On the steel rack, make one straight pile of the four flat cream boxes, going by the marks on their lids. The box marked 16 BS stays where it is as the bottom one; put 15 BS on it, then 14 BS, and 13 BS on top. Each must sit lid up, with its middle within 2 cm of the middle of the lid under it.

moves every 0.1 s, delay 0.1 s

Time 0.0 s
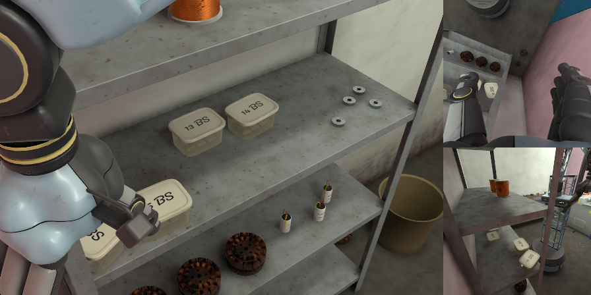C541 R461601318500600501440501420152t500408676i530590678m500590678r470590678e565481322

hold
R501502502500502501500t500503500i500497500m500497500r500497500
R503504506499506504500t500507500i500493500m500493500r500493500
R506508511499512507500t500510500i500490500m500490500r500490500
R508511517499518510500t500510499i500490499m500490499r500490499
R509515520498522513500t500509499i500490499m500490499r500490499
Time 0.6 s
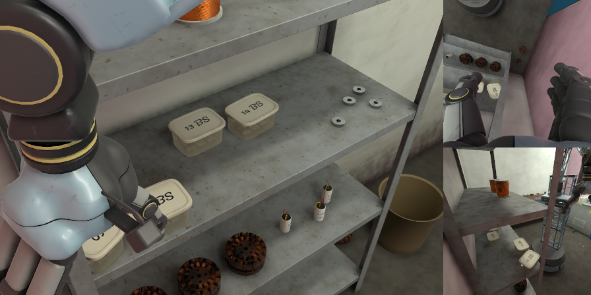C541 R463604321494600500432496427141t500416677i530581679m500581679r470581679e567479322

R510518522497525515500t500507500i500496500m500496500r500496500
R511518524497526515500t500506500i500496500m500496500r500496500
R512518524496526515500t500498501
R511519523495525516500t500505502i500492501m500492501r500492501
R511519524494524516500t500499499i500498500m500498500r500498500
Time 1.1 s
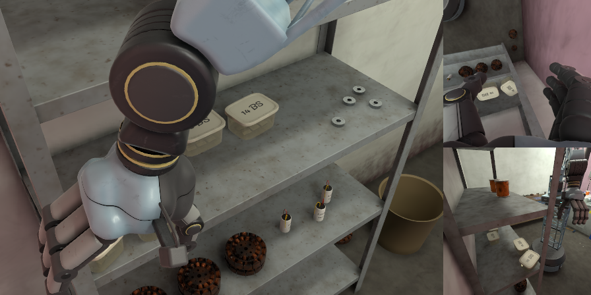C541 R467613332469595503411472464126t500423677i530572678m500572678r470572678e577474322

R511519525493524516500t500503499
R511519525492524517500t500506500i500498500m500498500r500498500
R511518524492522516500t500514501i500493501m500493501r500493501
R510516522493518515500t500500499i500501500m500501500r500501500
R509515520493516514500e495505523
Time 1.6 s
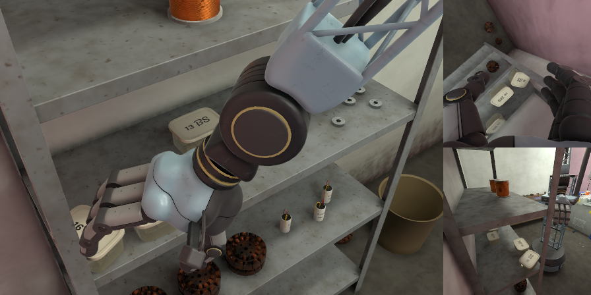C541 R472622344445583509417445506110t500433677i530566679m500566679r470566679e580473325

R509517522491517515500e491508525
R510519525488518517500e486512530
R511521530486517519500e480517534
R511521533484516520500i500501500m500501500r500501500e476522539
R512522536483515520500e472527542
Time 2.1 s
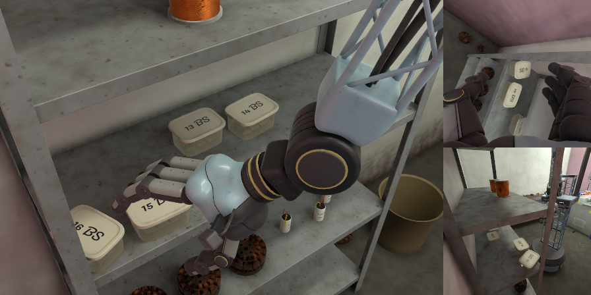C541 R477631357427567515443429541120t500427676i530570678m500570678r470570678e575478339

R513522539481513520500e468533541
R514522541480510520500e465538539
R514522541479508520500e464544539
R512522540478507520500e470550549
R511522540478507520500
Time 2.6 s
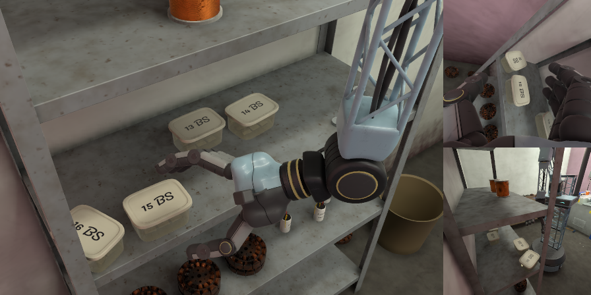C541 R484641377410543512479435573121t500427676i530571678m500571678r470571678e559494359

R510521541477505519500
R510520541476503519500
R510518544476497514500e516548565
R512517547476490509500e524537555
R513512548479484502500e527523542
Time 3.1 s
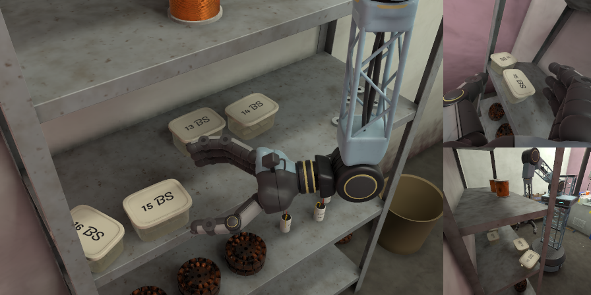C541 R489650397402519503497469595121t500427676i530571678m500571678r470571678e559520392

R513510546483481497500e524514530
R508506540487481493500
R502505531490482492500
R495503521494486493500
R490502510497492495500
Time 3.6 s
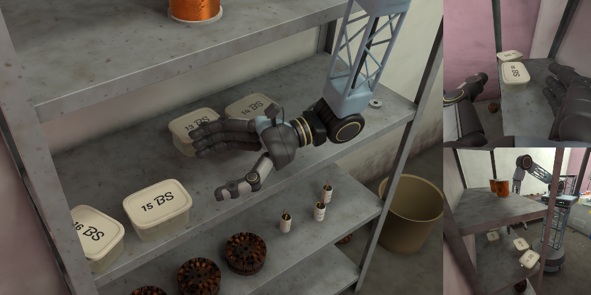C541 R493654415408521467466497594121t500427676i530571678m500571678r470571678e569528406

R489500502499497497500
hold
hold
hold
R496508497500501500500
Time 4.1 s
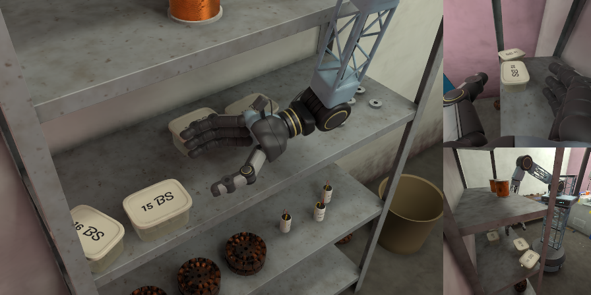C541 R490655416410524463462500592121t500427676i530571678m500571678r470571678e567529406

R491516493500502501500
R482526490500502501500
R475529489500502501500
R472522487500500500500
R473512487500499499500
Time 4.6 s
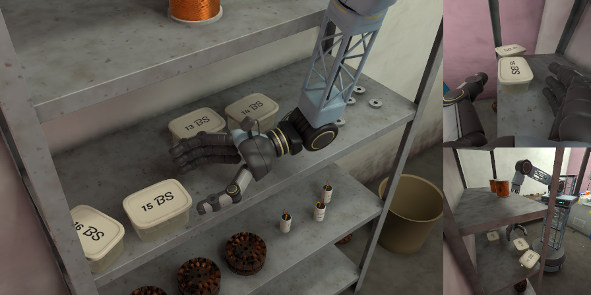C541 R482665412409523465464500593121t500427676i530571678m500571678r470571678e562537407

R478504488
R483503489501499499500
R487503493
R490503495
R495503497
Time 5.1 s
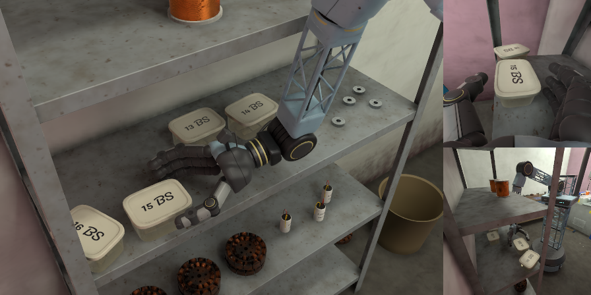C541 R472668407410524463461500592121t500427676i530571678m500571678r470571678e557541404

hold
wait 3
Rt500503501i500499500m500499500r500499500
Rt500506501i500495500m500495500r500495500
Rt500509500i500492500m500492500r500492500
Rt500510500i500490500m500490500r500490500
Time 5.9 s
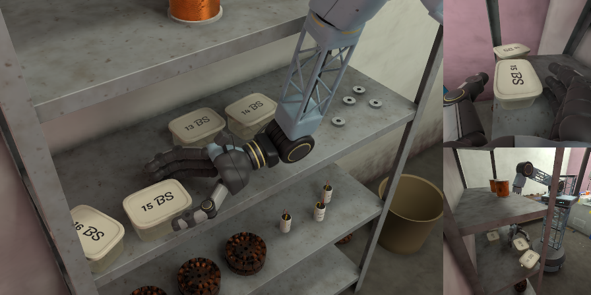C541 R471668407410524463462500592117t500429676i530570678m500570678r470570678e556542404

Rt500508500i500489500m500489500r500489500
Rt500506500i500489500m500489500r500489500
Rt500505500i500489500m500489500r500489500
Rt500496500i500501500m500501500r500501500
Rt500498500i500502500m500501500r500502500
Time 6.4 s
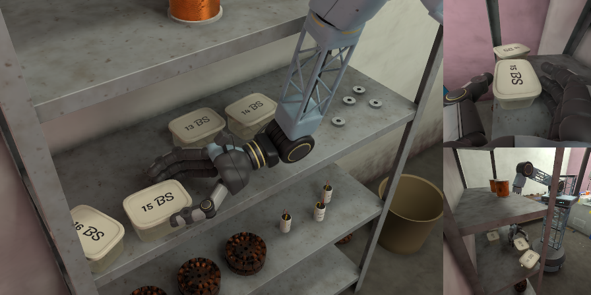C541 R471668407410524463462500592094t500438676i530553678m500556678r470553678e556542404

Rt500503500i500501500m500499500r500501500
R500498500t500509500i500494500m500492500r500494500
R500492500t500509500
R501484499t500508500i500494500m500491500r500494500
R503473496499502501500t500508500i500496500m500490500r500495500
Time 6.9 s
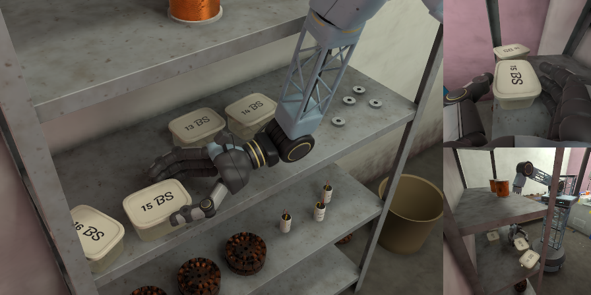C541 R471667407410524463462500592093t500439676i530551678m500556678r470551678e556541404

R503464492499505502500t500509500i500496500
R498461488499506502500
R491463485499507502500e503468481
R479473482499507501500
R468482480500506500500
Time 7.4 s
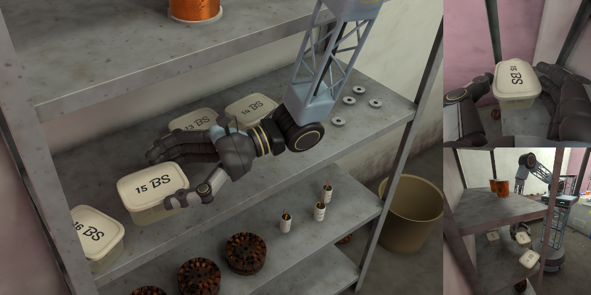C541 R471650403407521470470500595092t500440676i530546678m500555678r470550678e560526398

R458492478500505499500
R453499479500505499500
R455504481500505499500
R462505484501503498500
R473504489501502498500
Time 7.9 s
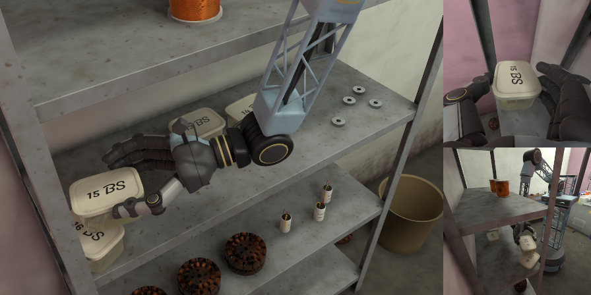C541 R450647393405522479479500598092t500440676i530546678m500555678r470550678e552523388

R481502493
R491502496500501500500
R497501499500501500500
hold
hold
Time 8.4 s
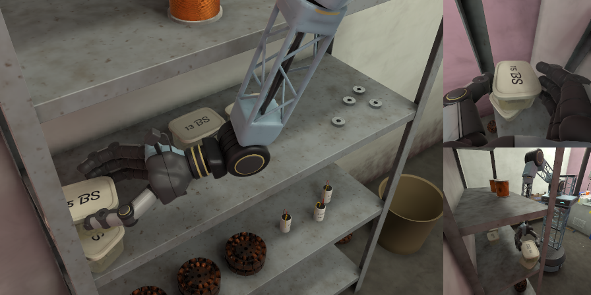C541 R441648390405524481481500598092t500440676i530546678m500555678r470550678e548525385

hold
R499506502
R499511503e494510500
R499514503
R500512500
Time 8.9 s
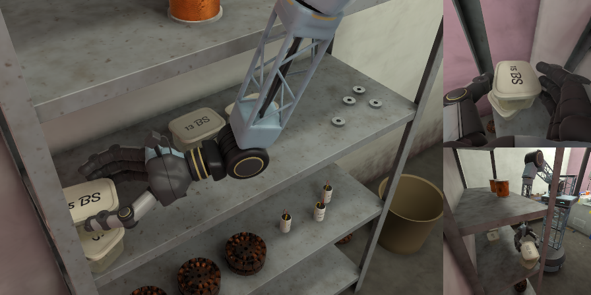C541 R441651390405524481481500598092t500440676i530546678m500555678r470550678e547526385

hold
R500502500
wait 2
R500500500t500506500m500492500r500497500
R500499500t500502500m500497500r500499500
Rt500499500m500501500r500501500
R500499500i500501500
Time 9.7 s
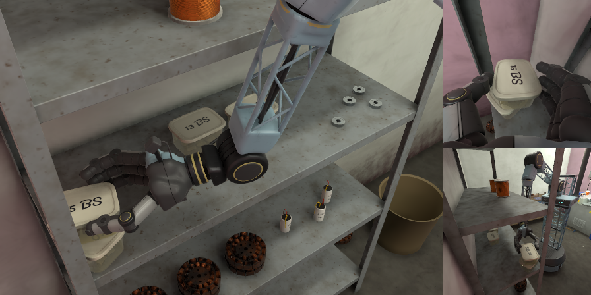C541 R441653390405524482481500598093t500439676i530546678m500555678r470550679e546529385

Rt500499500i500502500m500501500r500501500
Rt500499500m500501500r500501500
Rt500497500i500504500m500503500r500503500
Rt500493500i500509500m500506500r500509500
Rt500491500i500515500m500509500r500513500
Rt500492500i500517500m500509500r500513500
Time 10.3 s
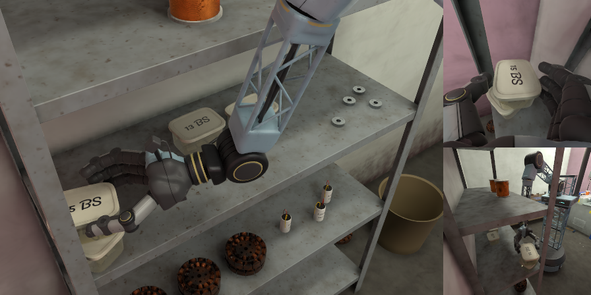C541 R441653390405524481481500598104t500434676i530553678m500561678r470557679e546529385

Rt500496500m500505500
Rt500499500m500501500
Rt500501500
R502500500m500500499
R507500502t500497500i500504500m500504500r500504500
R514500505500501500500t500493500i500508500m500508500r500508500
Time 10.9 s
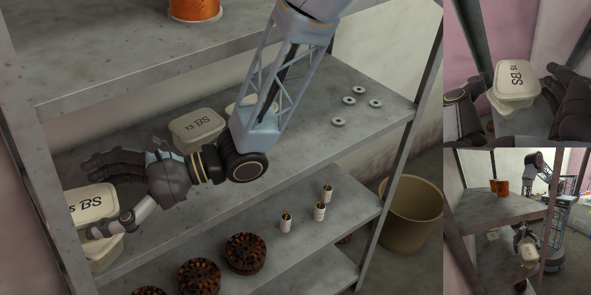C541 R441653390405524481481500598113t500430676i530567678m500567678r470567679e546529385

R522499509500502500500t500490499i500510499m500510500r500510499
R529499514500504500500t500492500i500511500m500511500r500511499
R537500520500507500500t500487500i500511500m500511500r500511500
R542500527500509500500t500488500i500510500m500509500r500510500
R544500531500510500500t500492500m500506500r500506500e516492511
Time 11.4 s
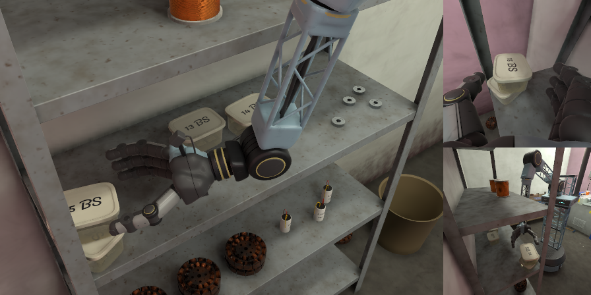C541 R451653395404524486485500599136t500421676i530580678m500580678r470579678e551526389

R544500532500511500500t500496500e515493511
R543500531500511500500t500499500e516495512
R543500533500512500500e517496513
R542500534500512500500e516497512
R541500533500512500500e516498512
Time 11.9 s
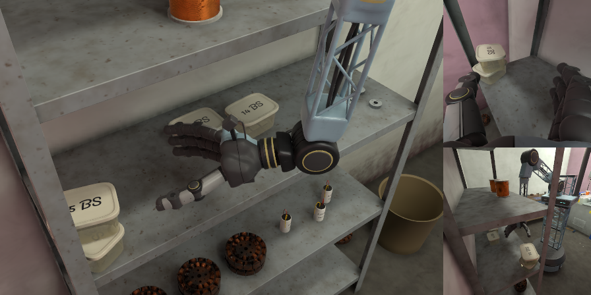C541 R476653412403524506506500600152t500410676i530588678m500588678r470588678e560522395

R540500533500512500500e516498512
R541500535500513500500e516499512
R540500535500513500500e516499512
R540500534500513500500e516500512
R539500536500513501500e516500512
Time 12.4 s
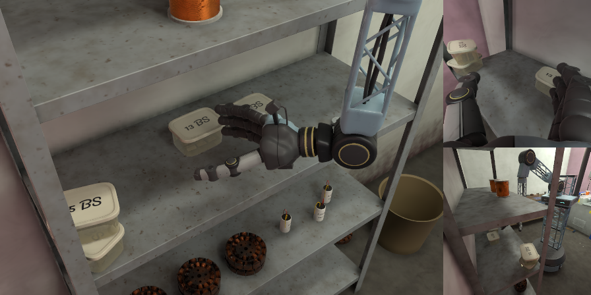C541 R497653430407525527528500596152t500410676i530588678m500588678r470588678e568520401

R539501536500513500500e516501511
R538501537500514500500e515501511
R538500537500514500500e515501510
R537501538500513500500e514502510
R535502539500513500500e513503510
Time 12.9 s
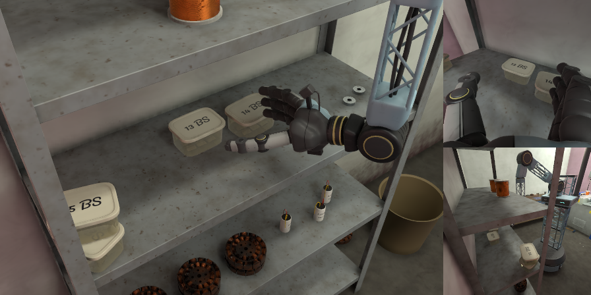C541 R518653449416524548550500587152t500410676i530588678m500588678r470588678e577520407

R529502537500512500500
R522504533500511500500
R510505526500507500500
R501504518500504500500
R497502508
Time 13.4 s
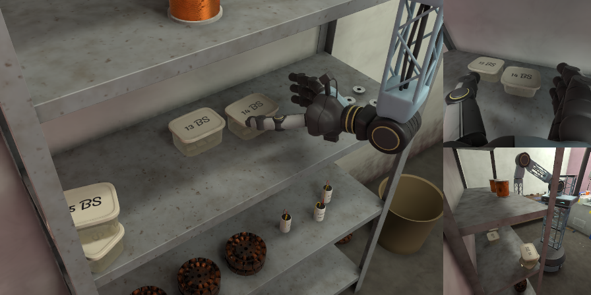C541 R531654467426524563565500576152t500410676i530588678m500588678r470588678e582523411

hold
R500500499
hold
R499502502
R497508507
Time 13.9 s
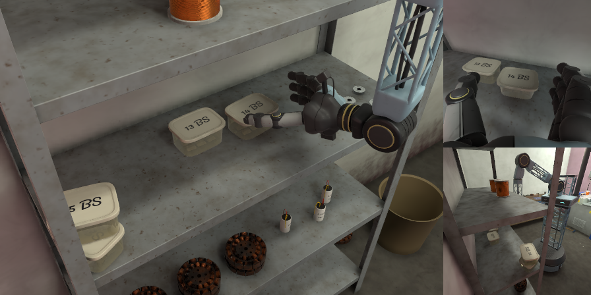C541 R531655469427524564566500575152t500410676i530588678m500588678r470588678e582523412

R494515512
R488521516
R485524515
R485520511e488520504
R489514507e490514502
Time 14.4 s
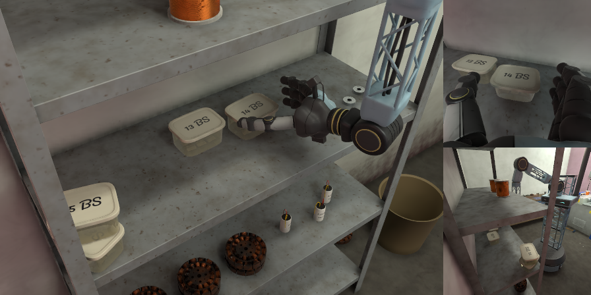C541 R526663475427524564566500575152t500410676i530588678m500588678r470588678e580532415

R492509505
R494507504
hold
hold
hold
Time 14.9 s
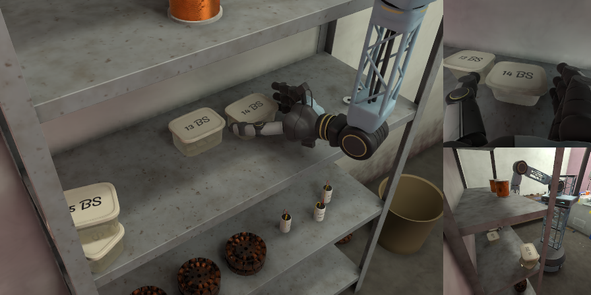C541 R522668478427524564566500575152t500410676i530588678m500588678r470588678e577537417

R500500500
Rt500503500i500498500m500498500r500498500
Rt500506500i500494500m500494500r500494500
Rt500509500i500491500m500492500r500491500
Rt500510500i500490500m500490500r500490500
Rt500509500i500490500m500490500r500490500
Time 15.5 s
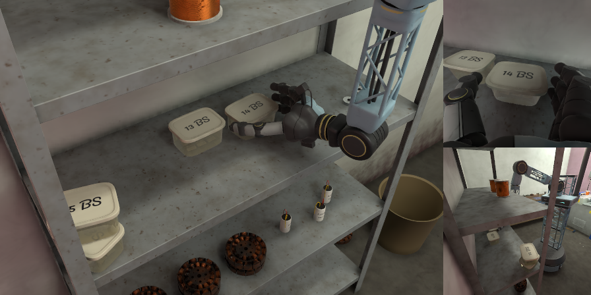C541 R522668478427524564566500575142t500416676i530581678m500582679r470581678e577537416

Rt500507500i500490500m500490500r500490500
Rt500506500i500490500m500490500r500490500
Rt500496500i500502500m500501500r500502500
Rt500500501i500503500m500500501r500503500
Rt500504502i500502501m500499501r500502501
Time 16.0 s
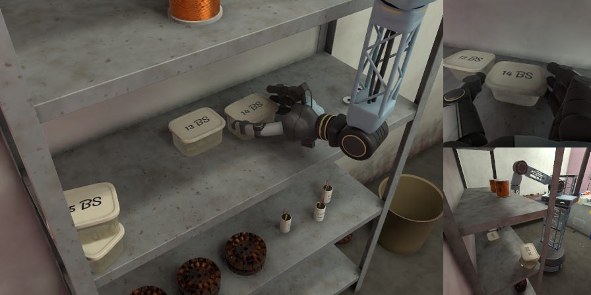C541 R522668478427524564566500575127t500422676i530568678m500573678r470568678e577537416

R500498500t500510501i500494500m500493500r500494500
R500491500i500494500
R501481499500499500500m500492500
R501468496501497500500t500507500i500497500m500489501r500497500
R500460493501495501500i500497500r500497500
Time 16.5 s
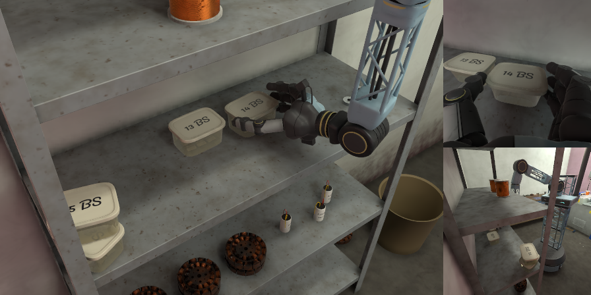C541 R522665478427524563565500576125t500425677i530566679m500573678r470566679e578534415

R495459487501493501500t500508501i500497500m500488501r500496500
R488464479500491501500r500497500e505469482
R477471470500489501500
R469477464500487500500
R465482461500487500500
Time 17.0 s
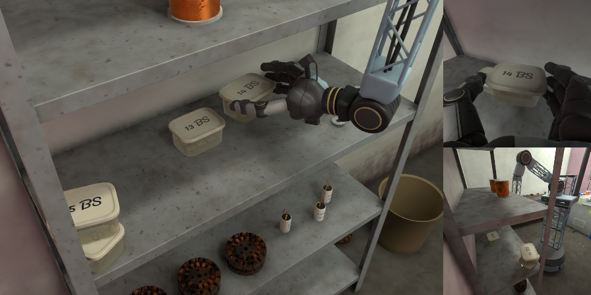C541 R518646469419523554555500583124t500425676i530563679m500572677r470565678e581518407

R465485461501488500500
R464488460501488501500e488492485
R462490460500488501500e487494485
R462492460500488500500e488494486
R463491461500488500500e489494487
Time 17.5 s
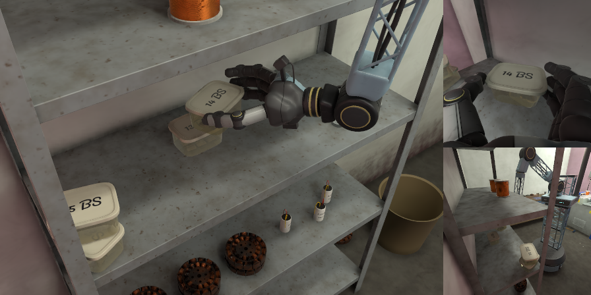C541 R499639448409522535536500593124t500424676i530563679m500572677r470565678e576512399

R463492461500488500500e488496487
R463493460500488500500e488497488
R462493460500488500500e487498488
R463493460500488500500e487499488
R462494460500488500500e486500487
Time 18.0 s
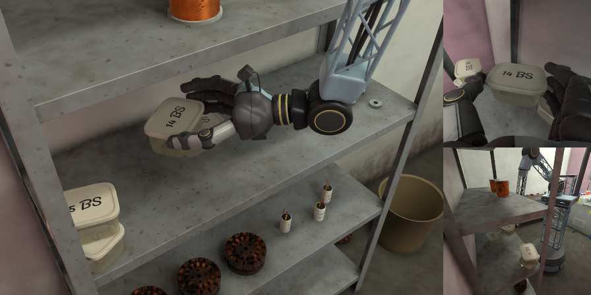C541 R479635428404522516516500599124t500424676i530563679m500572677r470565678e570509392

R462495460500488500500
R462496460500488500500
R463498460500489499500
R462500461500489499500
R463500462500489499500e482507489
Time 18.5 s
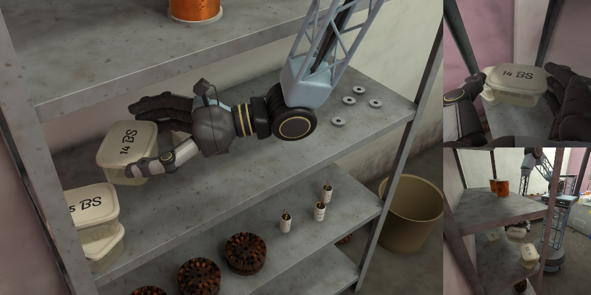C541 R459633407403523496496500600124t500424676i530563679m500572677r470565678e563510387

R467501466500490499500e483508490
R473501471500492499500e486507491
R481502479500494500500e490507495
R488501487500496500500
R494501494
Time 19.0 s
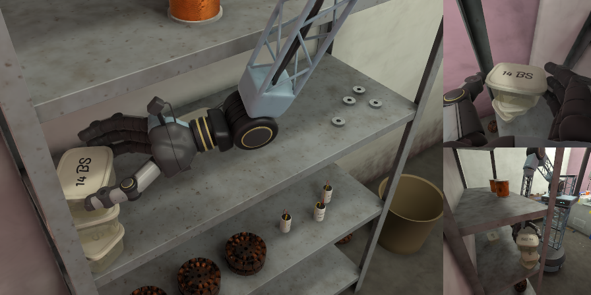C541 R443634391405524480480500598124t500424676i530563679m500572677r470565678e555514382

R498499498
hold
hold
hold
R500503502
R500508503
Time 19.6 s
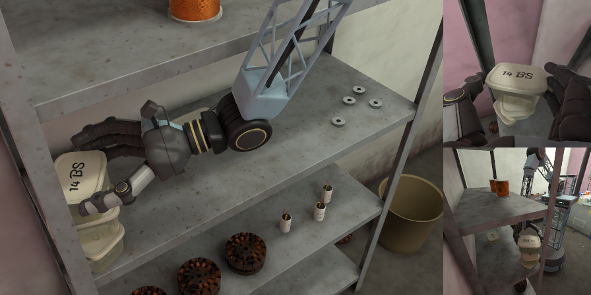C541 R442634389405524479478500598124t500424676i530563679m500572677r470565678e554514382

R500510503
R500509501
R501506500
hold
hold
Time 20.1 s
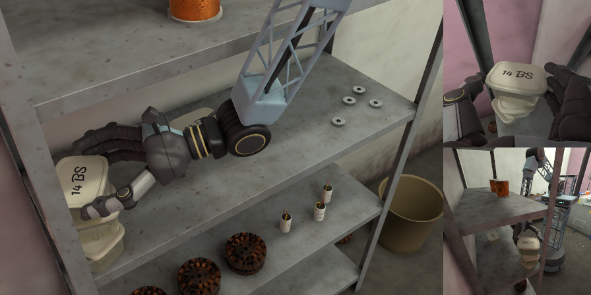C541 R441638390405524479478500598124t500424676i530563679m500572677r470565678e553517384

hold
R500500500t500505501m500495501r500499500
R500499500t500499500m500499500r500499500
Ri500501500m500501500r500501500
R500499500t500499500
Ri500502500m500501500r500502500
Rt500499500i500502500m500501500r500502500
Rt500495500i500506500m500505500r500506500
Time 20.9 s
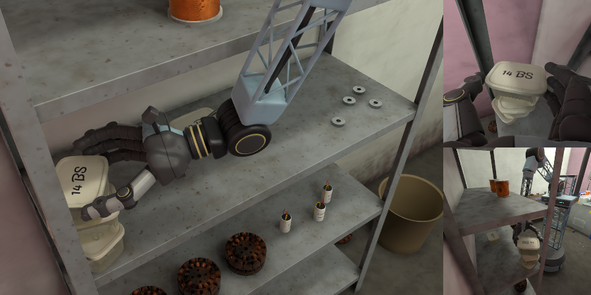C541 R441638390405524479478500598128t500423676i530564679m500574677r470566678e553517383

Rt500494500i500513500m500507501r500511500
Rt500493500i500514500m500509501r500513500
Ri500513499m500507500r500512499
Rt500497500i500508499m500503500
Rt500499500m500499500
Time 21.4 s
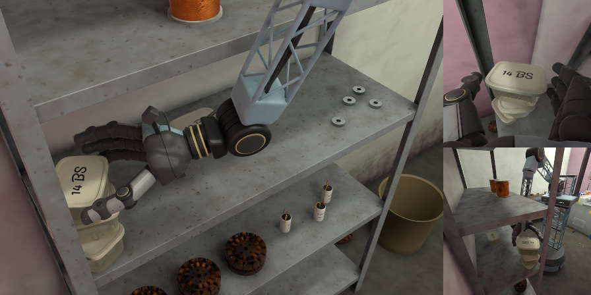C541 R441638390405524479478500598147t500415676i530580678m500585678r470581678e553517383

Rm500499500r500501500
R503500501i500501500r500501500
R509500503t500496500i500505500m500504500r500504500
R517500506500501500500
R525502511500503501500
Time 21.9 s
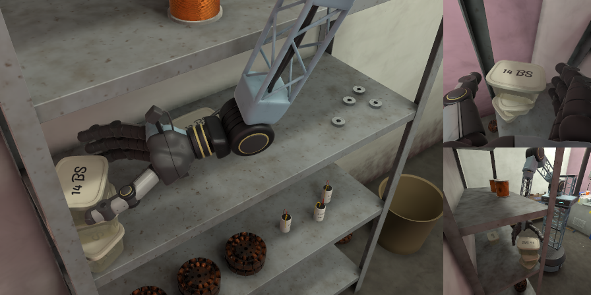C541 R444638391405524479479500598151t500412676i530586678m500586678r470586678e554517384

R532504518500507501500
R539507526499512502500
R543508532499516503500e510500511
R543509535500518504500
R540510536500519504500
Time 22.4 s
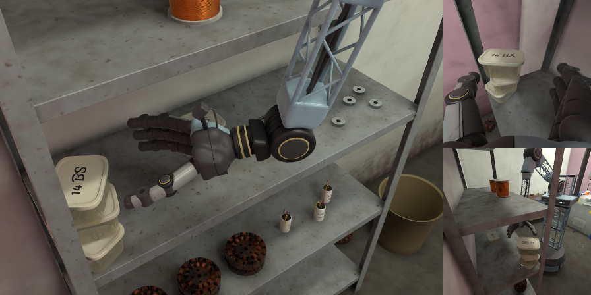C541 R462641403402521497497500600152t500410676i530588678m500588678r470587678e559515388

R537511536500519504500
R535511537500520503500e503512513
R532510536501520503500e500513511
R530510535501520503500e500515512
R529511537501520504500e500518514
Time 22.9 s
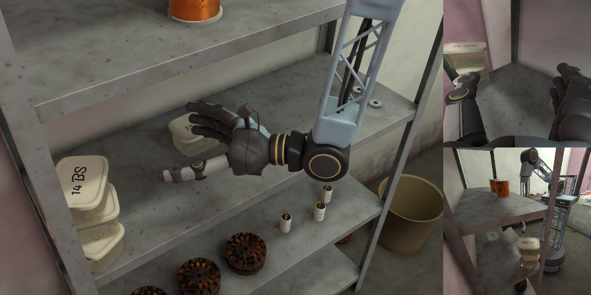C541 R481645422406515530531500595152t500410676i530588678m500588678r470587678e562520395

R528512538501520504500
R525513538502520503500
R522513539502520503500
R518513540502519503500
R511512537501516503500
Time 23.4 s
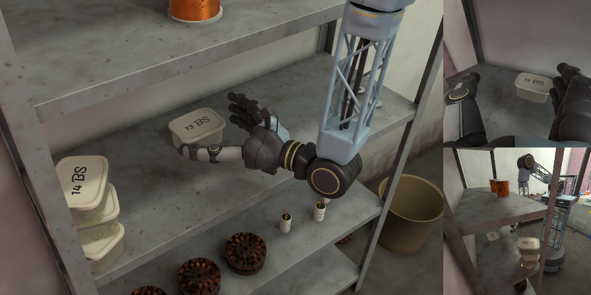C541 R495652442421509561561500579152t500410676i530588678m500588678r470587678e563529403

R501510529501510502500
R495507518501505501500
R496504508
R498501502500501500500
hold
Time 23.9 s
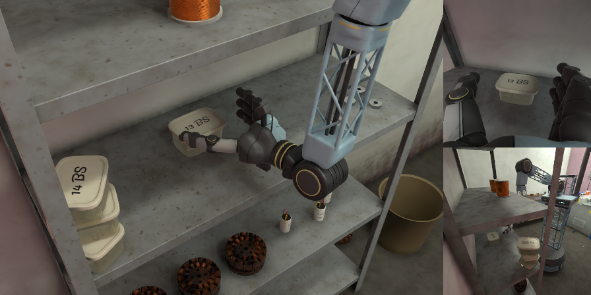C541 R496655453429506570570500571152t500410676i530588678m500588678r470587678e562536407

hold
R498506506e496505500
R495514512
R489521516
R485524517
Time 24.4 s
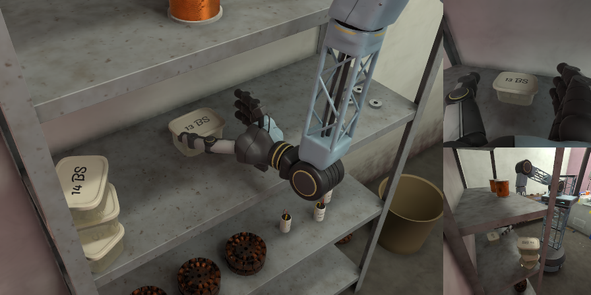C541 R495658455429506570570500571152t500410676i530588678m500588678r470587678e561539407

R486520513
R488515508
R491510505
R494508504
R497505503
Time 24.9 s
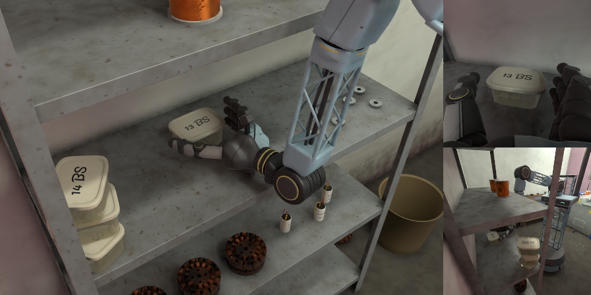C541 R488668461429506570570500571152t500410676i530588678m500588678r470587678e558549409

hold
R500500500
hold
Rt500502500i500498500m500498500r500497500
Rt500506500i500495500m500494500r500494500
Rt500509500i500492500m500491500r500491500
Rt500510500i500490500m500490500r500490500
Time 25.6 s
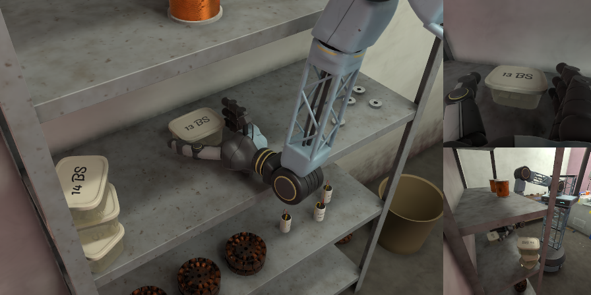C541 R488668462429506570570500571149t500413676i530585678m500585678r470584678e558550410

Rt500509500i500490500m500490500r500490500
Rt500508500i500490500m500490500r500490500
Rt500506500i500490500m500490500r500494500
Rt500494500i500496500m500501500r500494500
Ri500496500r500495500
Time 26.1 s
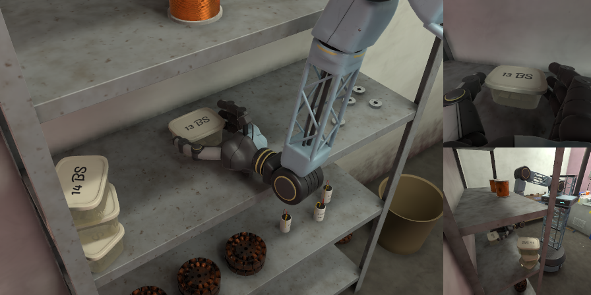C541 R488668462429506570570500571126t500423676i530569678m500572678r470569678e558550410

Rt500502500i500499500m500498500r500499500
Rt500509501i500498500m500494501r500498501
Rt500513501i500496500m500492501r500497501
Rt500502500i500497500m500499500r500498500
Rt500504500i500499500m500497501
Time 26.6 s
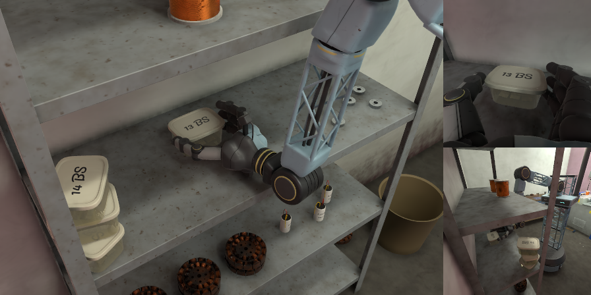C541 R488668462429506570570500571125t500424676i530565678m500572678r470565678e558550410

Rt500507501m500494501r500497500
Rt500511501i500498500m500493501r500496500
R500499500t500510501
R500493499t500511501i500496500m500491501r500493500
R499485497500499500500t500510501m500490501
R496473493500496501500
R492465487501493501500
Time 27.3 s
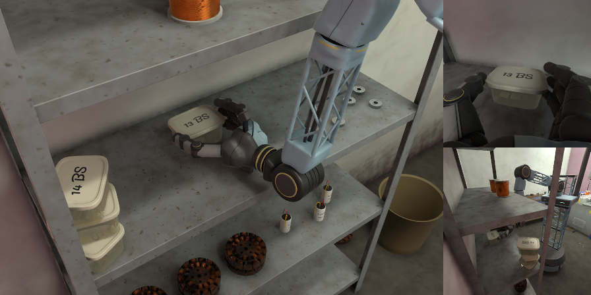C541 R487665461429506570570500572124t500425676i530561678m500573678r470565678e558548409

R488460479502490502500
R484460472503488503500e502471486
R483461469503486504500e502474486
R481463467503484504500e503476487
R481465466502484504500e504478489
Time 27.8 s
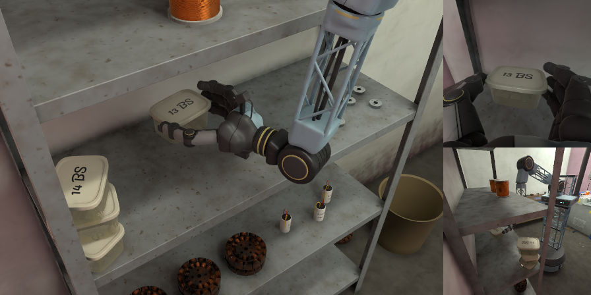C541 R480645449416501555555500584124t500425676i530560678m500572678r470565678e561532403

R481466464502483505500e503481489
R480468463502483505500
R479471462502483504500
R478472461502483504500
R477476459501483503500
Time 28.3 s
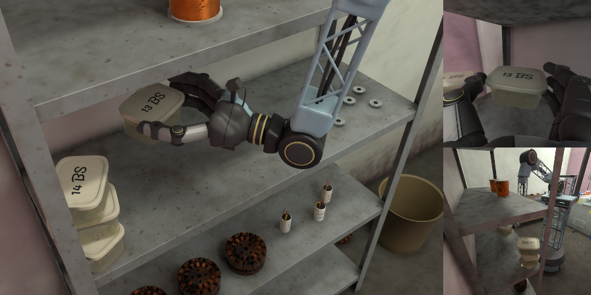C541 R469628429404493529529500596124t500425676i530560678m500572678r470565678e562522397

R475480458501482502500
R474485457500482500500e493491486
R472490457500483498500
R471494458500484497500
R474499464501487496500
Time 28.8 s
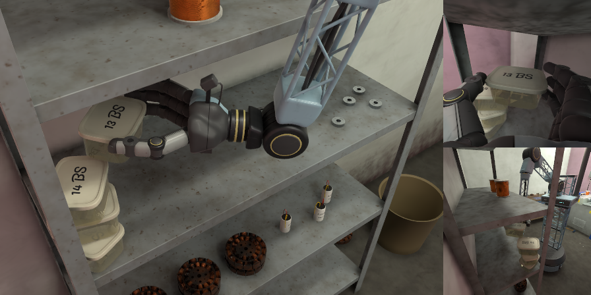C541 R455620407400493499499500600124t500425676i530560678m500572678r470565678e560517390

R478501472501490496500
R484501480500493497500
R489500486500495498500
R492501490500496498500
R493501491501497498500
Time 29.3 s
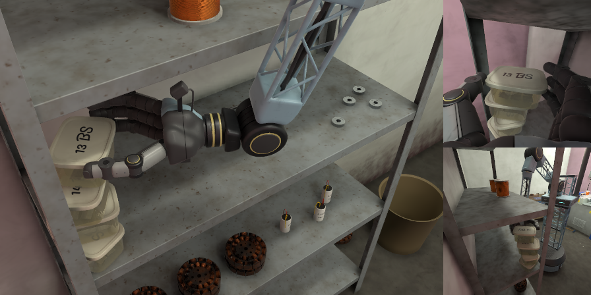C541 R446621395401498485485500599124t500425676i530560678m500572678r470565678e557516386

R493500491501497498500
R494500491500497499500
R494500492500497499500
R494501493500497499500
R496500495
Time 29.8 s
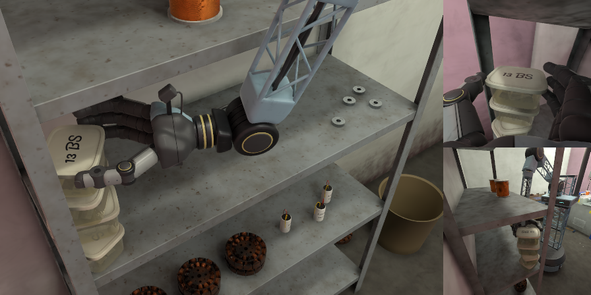C541 R442621390402501479479500598124t500425676i530560678m500572678r470565678e555516384

hold
R500500500
hold
R500500500500500499500
R500501501501500498500
R501502502501500496500e499494493
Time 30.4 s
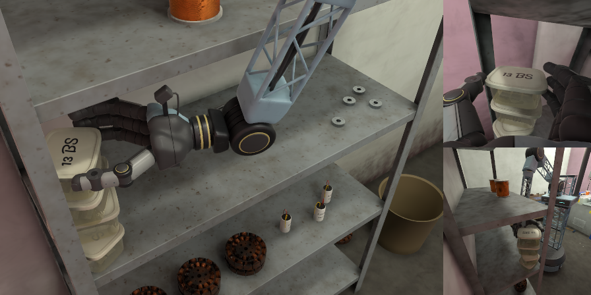C541 R442621389402501478478500598124t500425676i530560678m500572678r470565678e555516384

R501504501501500496500
R500505500
R500505501
R500502501500500499500
hold
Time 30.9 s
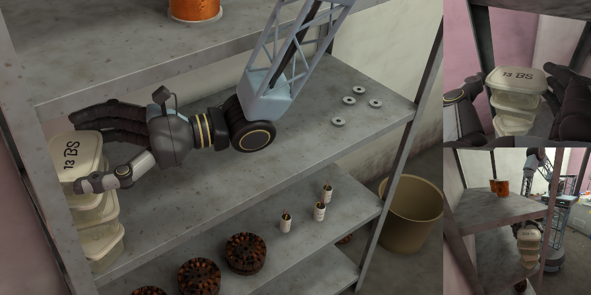C541 R442623390403506478478500598124t500425676i530560678m500572678r470565678e554515382

hold
hold
Rt500508501m500493501r500495501
R500499500t500503500m500498500r500499500
Rt500499500m500501500r500501500
Ri500501500
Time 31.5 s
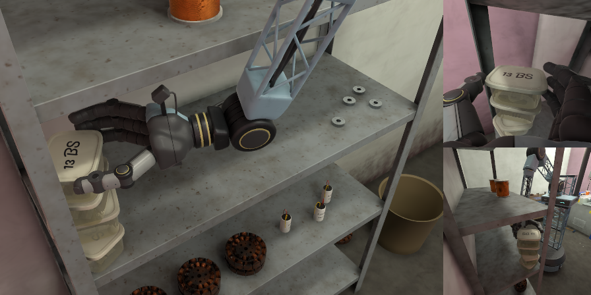C541 R442623390403507478478500598126t500424675i530560678m500573677r470565678e554514382

Rt500499500i500502500m500501500r500501500
Rt500499500m500501500r500501500
Rt500497500i500504500m500503500r500503500
Rt500494500i500509500m500506500r500508500
Rt500494500i500515500m500508500r500512500
Rt500492500i500517499m500509500r500512500
Rt500497501i500512500m500507501r500510500
Rt500498501i500507500m500503501
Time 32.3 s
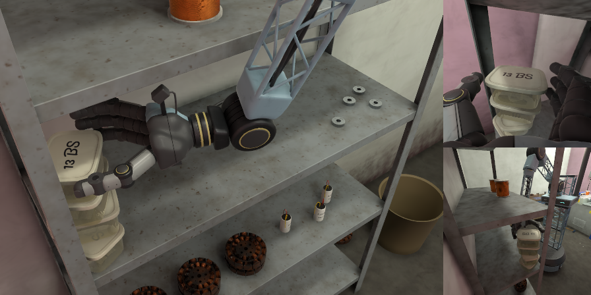C541 R442623390403507478478500598144t500416675i530576678m500583677r470578678e554514382

Ri500503500m500499500r500502500
R502500500t500501500i500501500m500497500r500499500
R507500501t500497500i500503500m500501500r500502500
R513500503t500494500i500507500m500506500r500506500
R522500505t500494500r500505501
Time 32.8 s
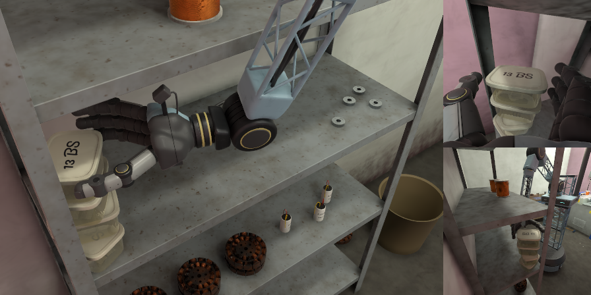C541 R443623390403507478478500598148t500414676i530584678m500585678r470584678e555514382

R531501507t500496500r500504500
R542501508500500501500
R549501508
R553501508
R554500506
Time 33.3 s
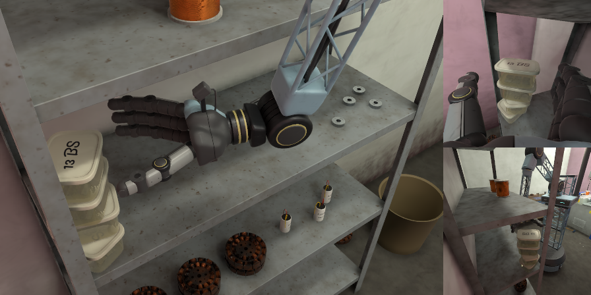C541 R460624393402506479479500598152t500407676i530590678m500591678r470590678e562511386

R552500502e517491507
R548500498
R536499495
R525499494500499500500
R512499496
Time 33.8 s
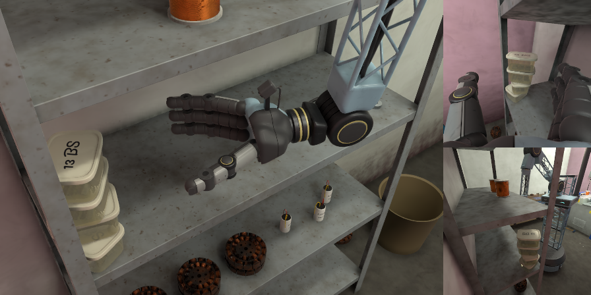C541 R485623393402506479479500598152t500407676i530590678m500591678r470590678e570506389

hold
hold
hold
hold
hold
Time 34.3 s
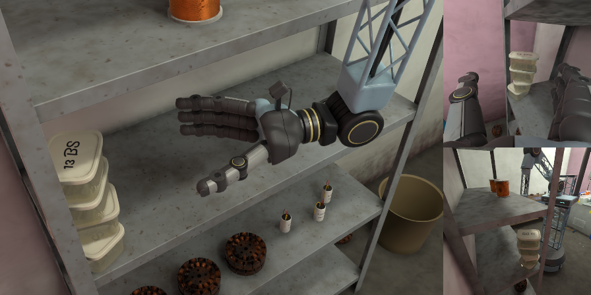C541 R488623392403506478478500598152t500407676i530590678m500591678r470590678e572505390

hold
hold
hold
hold
hold
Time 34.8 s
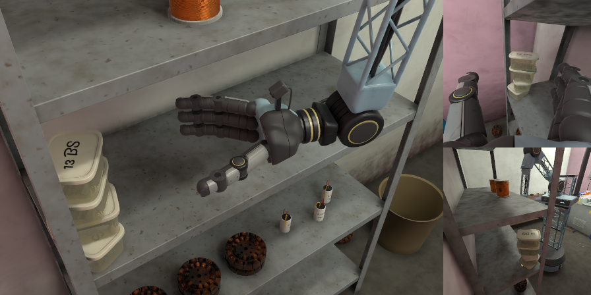C541 R488623392403506478478500598152t500407676i530590678m500591678r470590678e572505390

hold
hold
hold
hold
hold
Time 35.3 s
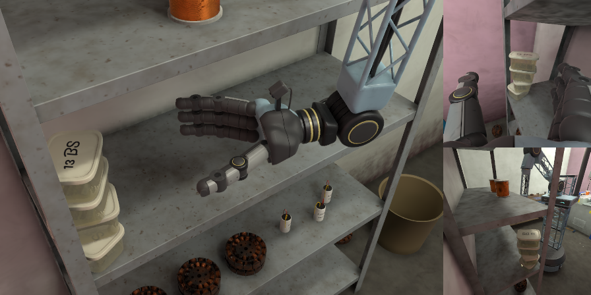C541 R488623392403506478478500598152t500407676i530590678m500591678r470590678e572505390

done
